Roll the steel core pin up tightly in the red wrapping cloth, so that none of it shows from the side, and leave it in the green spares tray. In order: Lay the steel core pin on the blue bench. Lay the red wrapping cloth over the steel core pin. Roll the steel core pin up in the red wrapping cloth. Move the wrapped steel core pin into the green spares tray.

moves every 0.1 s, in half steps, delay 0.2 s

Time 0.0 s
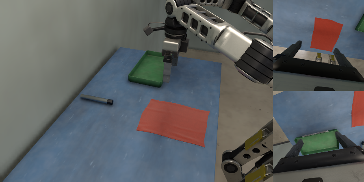C534 R557622537500600500467500406110e622579567 L532607442500600500533500594110e571564382

hold
B502500505
B509500517
B517500534
R495502497 B525501549
L497502497 B530502560
B533502567
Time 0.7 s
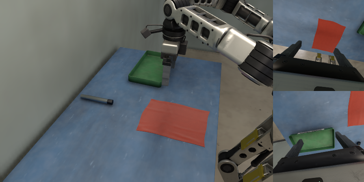C534 R544622530500600500475500403110e606579565 L528607432500600500525500597110e572564376

B533502568
B531502563
R500500500 B526502554
B520501541
B512500525
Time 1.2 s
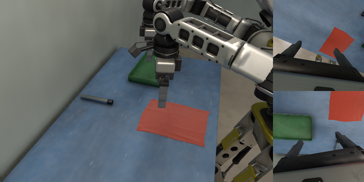C534 R516622506500600500497500400110e572579555 L521607407500600500503500600110e576564363

R503498503 B504500510
R503498505 L501498504
hold
hold
hold
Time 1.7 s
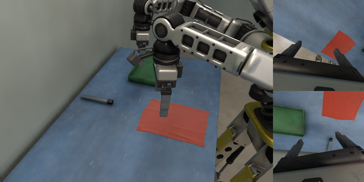C534 R509622498500600500503500400110e558579549 L520607400500600500497500600110e578564358

hold
R480512493498506507490
R455528485496514516474
R430544477495522522500
R414552473492526525485
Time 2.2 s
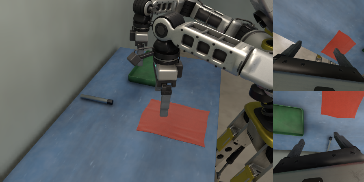C534 R504625496495600499499498400084e557581548 L520607400500600500497500600110e578564358

R408558472490526525500
R406560473488524526489
R408562472490520525500
R409564474489518521493
R409566476490516519500
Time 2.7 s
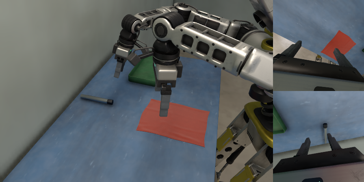C534 R481640489472596494478488403058e551589539 L520607400500600500497500600110e578564358

R414566479493512514500
R434556484496508509500
R454540489
R476520496
R491506498499500502500
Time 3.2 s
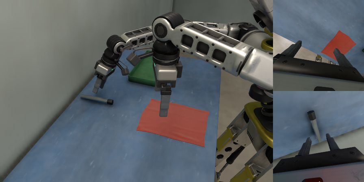C534 R462655485463592492470480407051e547599525 L520607399500600500497500600110e578564358

hold
hold
R502524501500500500497
R505546503500502500493
R503550503
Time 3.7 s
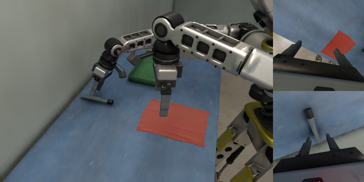C534 R460658484461592492471479407048e546602520 L520607399500600500497500600110e578564358

R501536502500500500492
R500522500
R500510500
R500506500
hold
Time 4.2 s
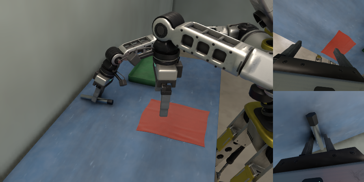C534 R461666485461592492470479407036e547606520 L520607399500600500497500600110e578564358

R500506500500500500464
hold
hold
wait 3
R521488501500502500500
R546472502499504498500
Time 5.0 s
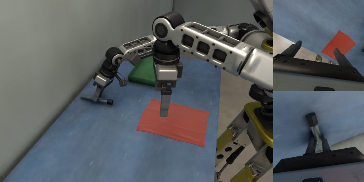C534 R461666485461592492470479407020e547606520 L520607399500600500497500600110e578564358

R572452500498512494500
R593444492497522490500e514446562
R605450481497530488500e514446546
R609460474498538486500
R609470465498544484500
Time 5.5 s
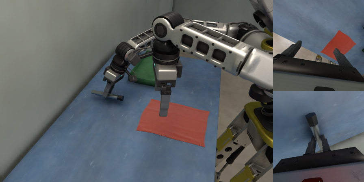C534 R478658484465593495458480411020e550596537 L520607400500600500497500600110e578564358

R608476462500548484500
R607482458500552485500
R606484454503554487500 L502502499500498500491
R605488450505556486500 L514516496502486499500
R606492448507558488500 L529534490504470499476
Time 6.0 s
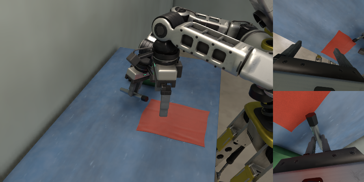C534 R507653474478597507423487438020e550589534 L520607399500600500496500600110e578564358

R606496446510560489500e492486438 L544554485505452497500
R604500448510558491500e493492434 L552566484507440496483
R602508449513558493500e495498427 L556572483509436494500
R602516449515556494500 L558572483509436494483
R599528451516554498500 L558572483508436492500
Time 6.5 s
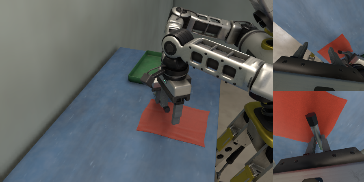C534 R535652461496597522401499486020e547587517 L530619397502600505459496591067e587570348

R590540456516550498500 L558572483508434490483e545536459
R560546470510534499500 L558572483507434488500e546546461
R529544486504516501500 L556568483505438488493e544556464
R509532496502506499500 L545556488504452491500
R502518499 L529538492502466493500
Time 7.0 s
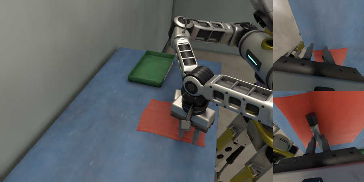C534 R556663450509594533404500526020e548593502 L546639392505599514414497551026e599582336

L515520496501482496500
R500502500
hold
hold
R500498500
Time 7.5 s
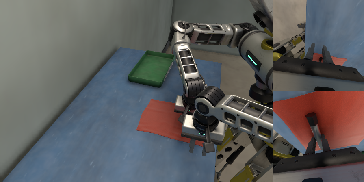C534 R557666450510594534404500528020e548595501 L551646391506599516405500531026e602586334

hold
hold
hold
R500502500500500500514
hold
hold
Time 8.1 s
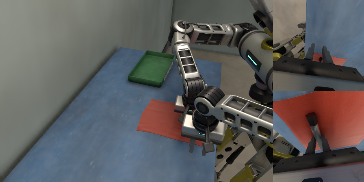C534 R557666450510594533404500528022e548595501 L551646391506599516405500532026e602586334

hold
R500498500
R502486501498500501500 L506504515
R505468505494500502500 L513510536
R521454517485502506500 L521520563
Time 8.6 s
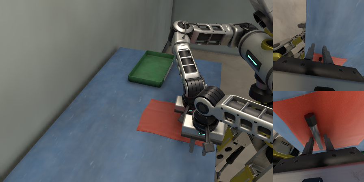C534 R557665450510594533404500528034e548594501 L552646392506599516405500532026e602586334

R540450535471502510492 L528528582
R554466550458504515500 L530532591e440476532
R564490556451504517500 L530536591e433476542
R563520552454502514500 L529546588e426486548
R553546544461502510500 L528554582e422492558
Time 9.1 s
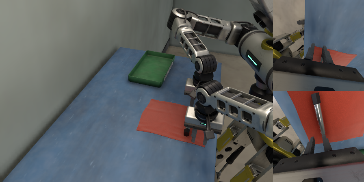C534 R568656460500600504405498530026e548587525 L558654413506599516405500532026e588581342

R536554528474502505500 L520554559
R520546513488500501500 L511548534
R507528502 L504530514
R502512499500500500500 L501512502
hold
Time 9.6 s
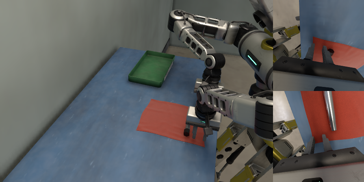C534 R576667466494598483405500531026e550596539 L563666426506599516405501532026e573582353

hold
L500500500
R502500499 L502504501
R506502498 L506510500502498501500
R506504498 L508510498
R502502499502500499495 L504508499500500500494
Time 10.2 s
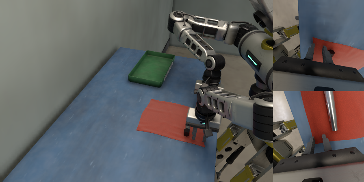C534 R577667466494598483405500531026e550596539 L563667426505598516405500532026e573583353

R498500501 L500508500
R494502502500500500493 L498506501499500498490
R494502502 L494506502
R494502502500500500494 L492506502500500500495
R492502502 L492506500
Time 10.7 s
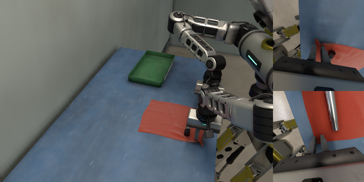C534 R577668466495599484405500531015e550596539 L564668426505598517405500531015e573583353

R490504503500500500495 L492506500500500500495
R490504503 L490506501500500500495
R491504504 L488506503
R491504504
L494504500
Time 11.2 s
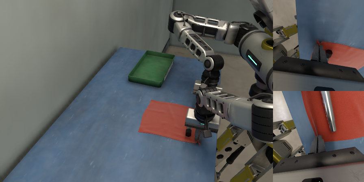C534 R575668466494598483405500531002e551596540 L562668427505598517405500531002e572583354

hold
R498504501
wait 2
R490488503498500494500 L490490501497500495500
R483472506496500486500 L482474501493500487500
R479464507494502479500 L478464504491500480500
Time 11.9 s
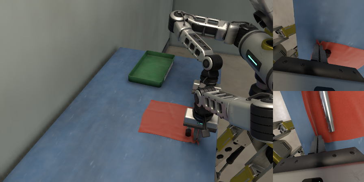C534 R574668467494598484405500531002e551596541 L561668427505598517405500531002e572583354

R479466507491500473500 L479464506489500474500
R473474509489500468500 L473474509488500468500
R468484512488500464500 L466486511489500466500
R462498514488500464500 L462498512488500464500
R462510512489500466500 L464508512489500466500
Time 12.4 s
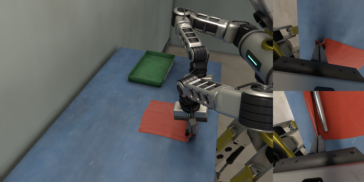C534 R568659469518595476408525531002e558597554 L555660429528596508408525530002e565582364

R464516513487500466500 L464516512489500468500
R466518513488500468500 L466520511490500470500
R471520510490500471500 L471520510489500472500
R479520507492500475500 L477520506490500476500
R488516503495500483500 L486516504494500483500
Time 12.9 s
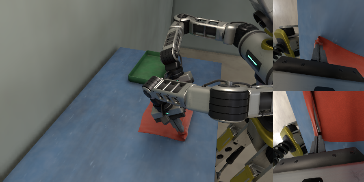C534 R558662472546582466421555526002e559607557 L545663432557582500421555526002e554592381

R494508502498500492510 L494508502498500492510
L498502499499500498500
R498498501 L498498501
R496496501 L497496503
R494494502 L494492500501500502500
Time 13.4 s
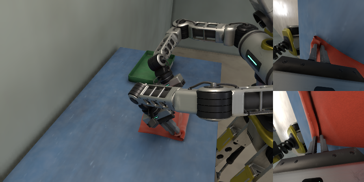C534 R556665473555575463428565524012e559610556 L542665432566575497427564524012e552596386

R490486503504500507500 L489482490503500512500e508470483
R488478501508498516500 L486468477504500524500
R492474494513498526500e492458492 L485456452505502534500
R498474486514498531500e488452487 L486454431504504540500
R505478478517498533500e485452475 L489454418504504540500
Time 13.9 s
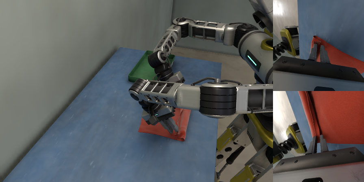C534 R553661473549581467422557526012e558605555 L540660429556583498420555525012e556587378

R512484474521498532500 L493458417503502536500
R517486469521498532500 L494460415503502534500
R520490466520496530500 L496462414501504535540
R520494458522496529500 L498462414501504535540
R518500450522496529500 L499466418500502531540
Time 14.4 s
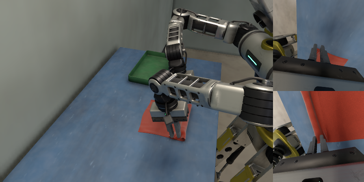C534 R556656467522596483409526532012e553592545 L538648407523597500407522529013e575577354

R510508444519498524500 L501474432498502523528
R502514444513498517500 L500482452498502517500
R495516456506498509500 L498490478
R494514470503500503500
R496508485
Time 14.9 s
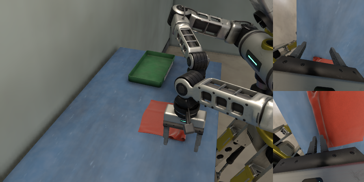C534 R559658453501600500405501531012e548586521 L537641390500600500405500531080e590579341

hold
hold
hold
R502514499498498501500
R502526499
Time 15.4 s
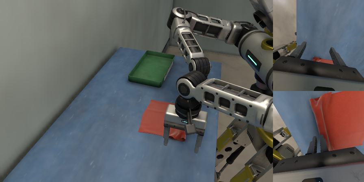C534 R558659450500600501405500532012e548587519 L537641390500600500405500531080e590579341

R491524504498500501500
R475512508
R460504513
R449506517
R445506520
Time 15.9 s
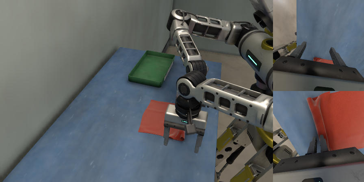C534 R554663451500600499405500531012e547589521 L537641390500600500405500531080e590579341

R445506520e502500516
R447504518
R456504515
R478492510
R501478502
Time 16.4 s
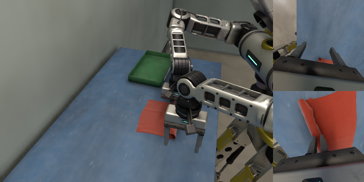C534 R541662455500600499405500531012e548589526 L537641390500600500405500531080e590579341

R536476488
R561488480
R546498486
hold
R502500499
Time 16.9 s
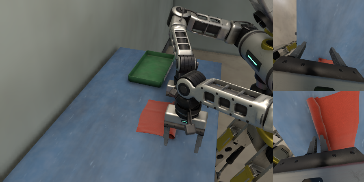C534 R549659453500600499405500531012e548587524 L537641390500600500405500531080e590579341

hold
R502502499
R501514498
R499526498502500499500
R488522503
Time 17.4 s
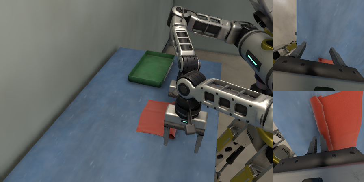C534 R549660453500600499405500531012e548587523 L537641390500600499405500531080e590579341

R475512508
R460504514
R449506517
R445506519
R447506520
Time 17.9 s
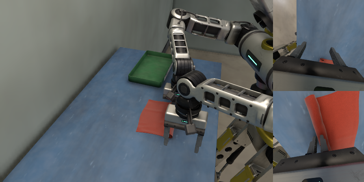C534 R541663455500600500405500531012e548590525 L537641390500600500405500531080e590579341

R451504519
R458502515
R477490508
R502478501
R536478488
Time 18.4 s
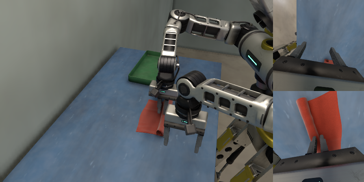C534 R530662459501600500405501531012e548591527 L537641390500600500405500531080e590579341

R561488480
R545496484
R517500495
R502500499
R500500500
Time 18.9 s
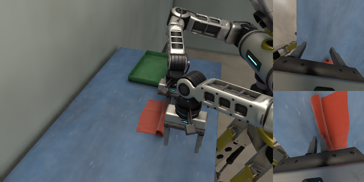C534 R540659456500600500405500531012e548588526 L537641390500600500405500531080e590579341

R500502500
R500514500e499502496
R498526501e498504494
R488524503e498512501
R475512508e499510504
R460504514
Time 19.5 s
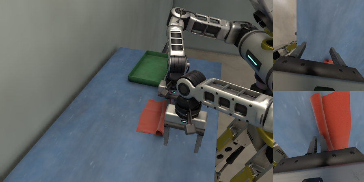C534 R539662456500600500405500531012e548590525 L537641390500600500405500531080e590579341

R447506520
R443508521
R445508520
R451506519
R459504517
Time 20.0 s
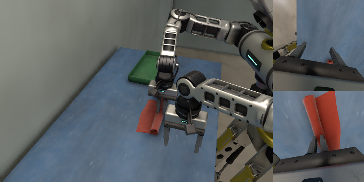C534 R527663460500600500405500531012e548591527 L537641390500600499405500531080e590579341

R478492510
R501478502
R536478488
R561488480
R545498484
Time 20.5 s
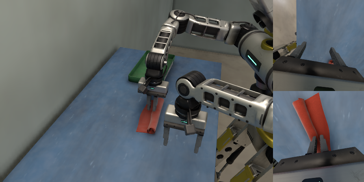C534 R522660462500600500405500531012e548590528 L537641390500600500405500531080e590579341

R517498494
R502500499
hold
R502500499
R515500496
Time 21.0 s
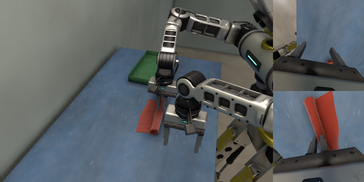C534 R530659459500600500405500531012e548589527 L537641390500600500405500531080e590579341

R527502493
R521514493
R506526498
R489524505499500498500
R475512508
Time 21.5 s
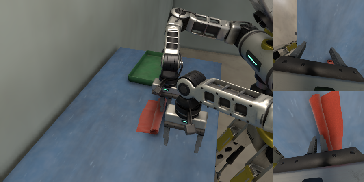C534 R534662458500600500405500531012e548590527 L537641390500600500405500531080e590579341

R460506513
R449506517
R445506520
R445508520
R447508520
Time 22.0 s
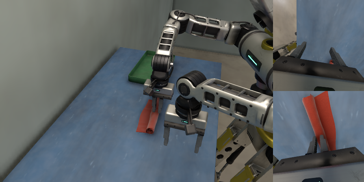C534 R523662461501600499405501531013e548592528 L537641390500600500405500531080e590579341

R457508517
R478494510
R502480501 L500500500
R536478488e502478501
R561490480e505474503
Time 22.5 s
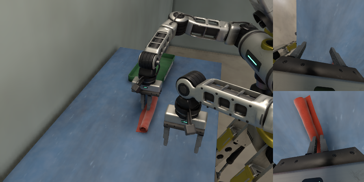C534 R515660464501600500405501531012e548593527 L537641390500600499405500531080e590579341

R546498486e502486501 Le501494502
hold
hold
R500500500
hold
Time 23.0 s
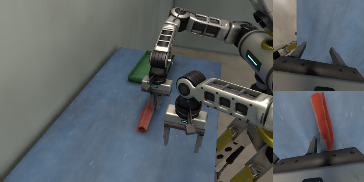C534 R524659461501600500405501531012e548589528 L537641390500600500405500531080e590578342

hold
R498512499
R496524499501500502500
R488522503
R477512508
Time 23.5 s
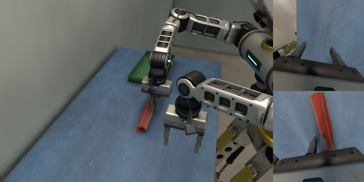C534 R524662461500600500405500531012e548591527 L537641390500600500405500531080e590578342

R466504511
R456506515
R451506517
R451508519
R455508518
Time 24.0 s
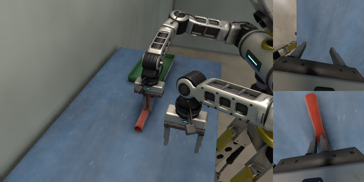C534 R514662464500600500405500531012e548592527 L538641390500600500405500531080e590578342

R465506515
R482494509
R501480502502500499536
R512474497
R517480494
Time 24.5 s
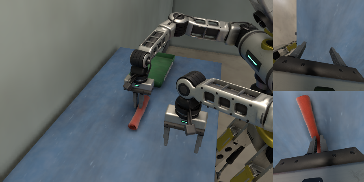C534 R507660467500600500405500531024e547593525 L537641390500600499405500531080e590578342

hold
hold
R500500500
hold
hold
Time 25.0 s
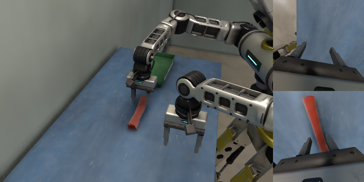C534 R509658466500600500405500531048e548591526 L537641390500600500405500531080e590578342

hold
hold
hold
hold
hold
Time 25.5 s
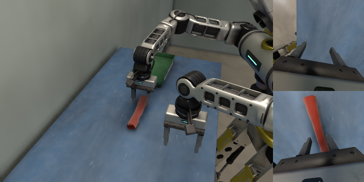C534 R509658466500600500405500531048e548591526 L537641390500600500405500531080e590578342

hold
hold
R500522500498496501500
R499544502498494501497
R499546502
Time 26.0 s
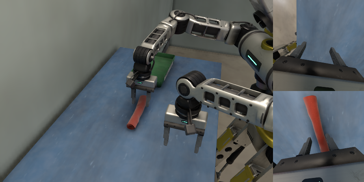C534 R509659466500600500405500530048e547592526 L537641390500600500405500531080e590578342

R498534501500498500495
R499520498
R500510500
hold
hold
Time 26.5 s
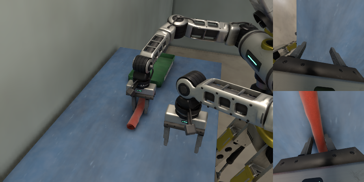C534 R509667466500600500404500528040e547596525 L537641390500600500405500531080e590578342

R500500500500500500460
hold
hold
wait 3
R501472504
R502440514
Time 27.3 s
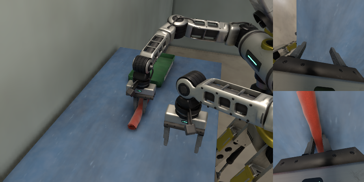C534 R509667466500600500404500528025e547596525 L537641390500600500405500531080e590578342

R504414540501502504500
R507406568502502508500
R510422594503502510500
R512446610503502510500e544466596
R513466621504502509500e552476598
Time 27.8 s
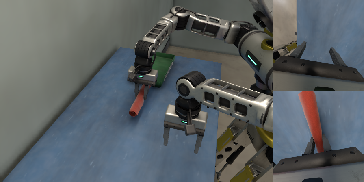C534 R510652474497600501404497529025e550588534 L537641390500600500405500531080e590578342

R514478625505502511500e561488598
R516490624505502511500e566502594
R514498625505502511500e571512589
R514502625505504511500e577516583
R514506625503504512500e581520574
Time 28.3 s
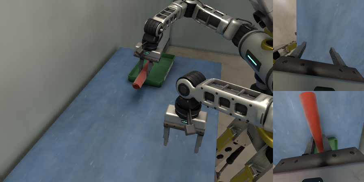C534 R514643506487599504406486530025e565583561 L537641390500600500405500531080e590578342

R514510625503502512500e583524565
R511516623505502511500
R510528619505502511500
R508542610503502510500
R504548578502502506500
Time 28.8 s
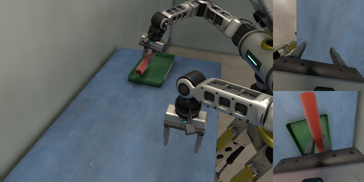C534 R517647543475596509409474531025e591592583 L537641390500600500405500531080e590578342

R501544543501502504500
R500524515
hold
R499498498500500500500
hold
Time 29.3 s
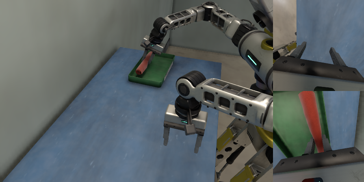C534 R518657558471595510410469532025e597596586 L537641390500600500405500531080e590578342

hold
R509508496497498495500
R520520491495498487500
R531524486493500479500
R539522484492500475500
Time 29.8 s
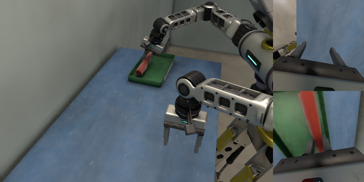C534 R519659557474596509409473532025e597597585 L537641390500600499405500531080e590578342

R542520485492500475500
R540516486492500475500
R530510488493500481500
R521506493495500487500
R512504497
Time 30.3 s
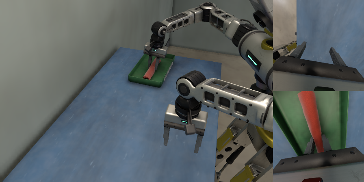C534 R529665553496600502406496533025e594597585 L537641390500600499405500531080e590578342

hold
hold
hold
R500500500500500500511
R501498502500500500515
R501482502
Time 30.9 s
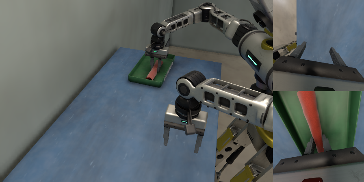C534 R531666553500600500406500533025e594597585 L537641390500600499405500531080e590578342

R502464499500500500506
R516440492
R535424485499500498509
R554424478
R569434472502500499510
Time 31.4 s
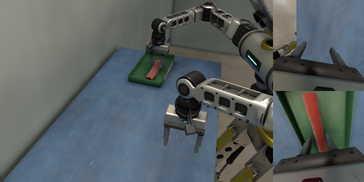C534 R533656552500600500406500533055e598596586 L537641390500600500405500531080e590578342

R576444468
R580450465499500498511
R584454464
R582460466499500498504
R567470472
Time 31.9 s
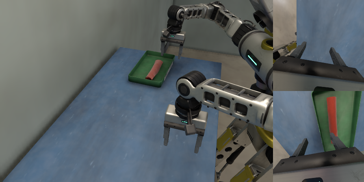C534 R552640544500600500406500533076e609598589 L537641390500600500405500531080e590578342

R546480480
R524490490
hold
hold
hold
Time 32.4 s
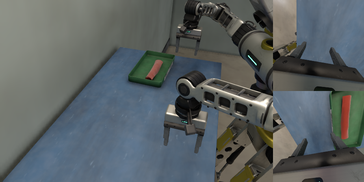C534 R565634539500600500406500533080e613599589 L537641390500600500405500531080e590578342

hold
hold
hold
hold
hold
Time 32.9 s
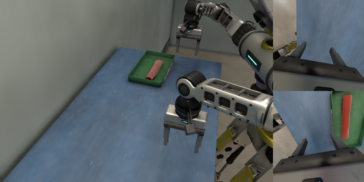C534 R565634539500600500406500533080e613599589 L537641390500600500405500531080e590578342

hold
hold
hold
hold
hold
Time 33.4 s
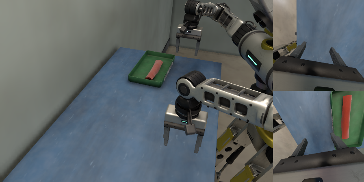C534 R565634539500600500406500533080e613599589 L537641390500600500405500531080e590578342

done
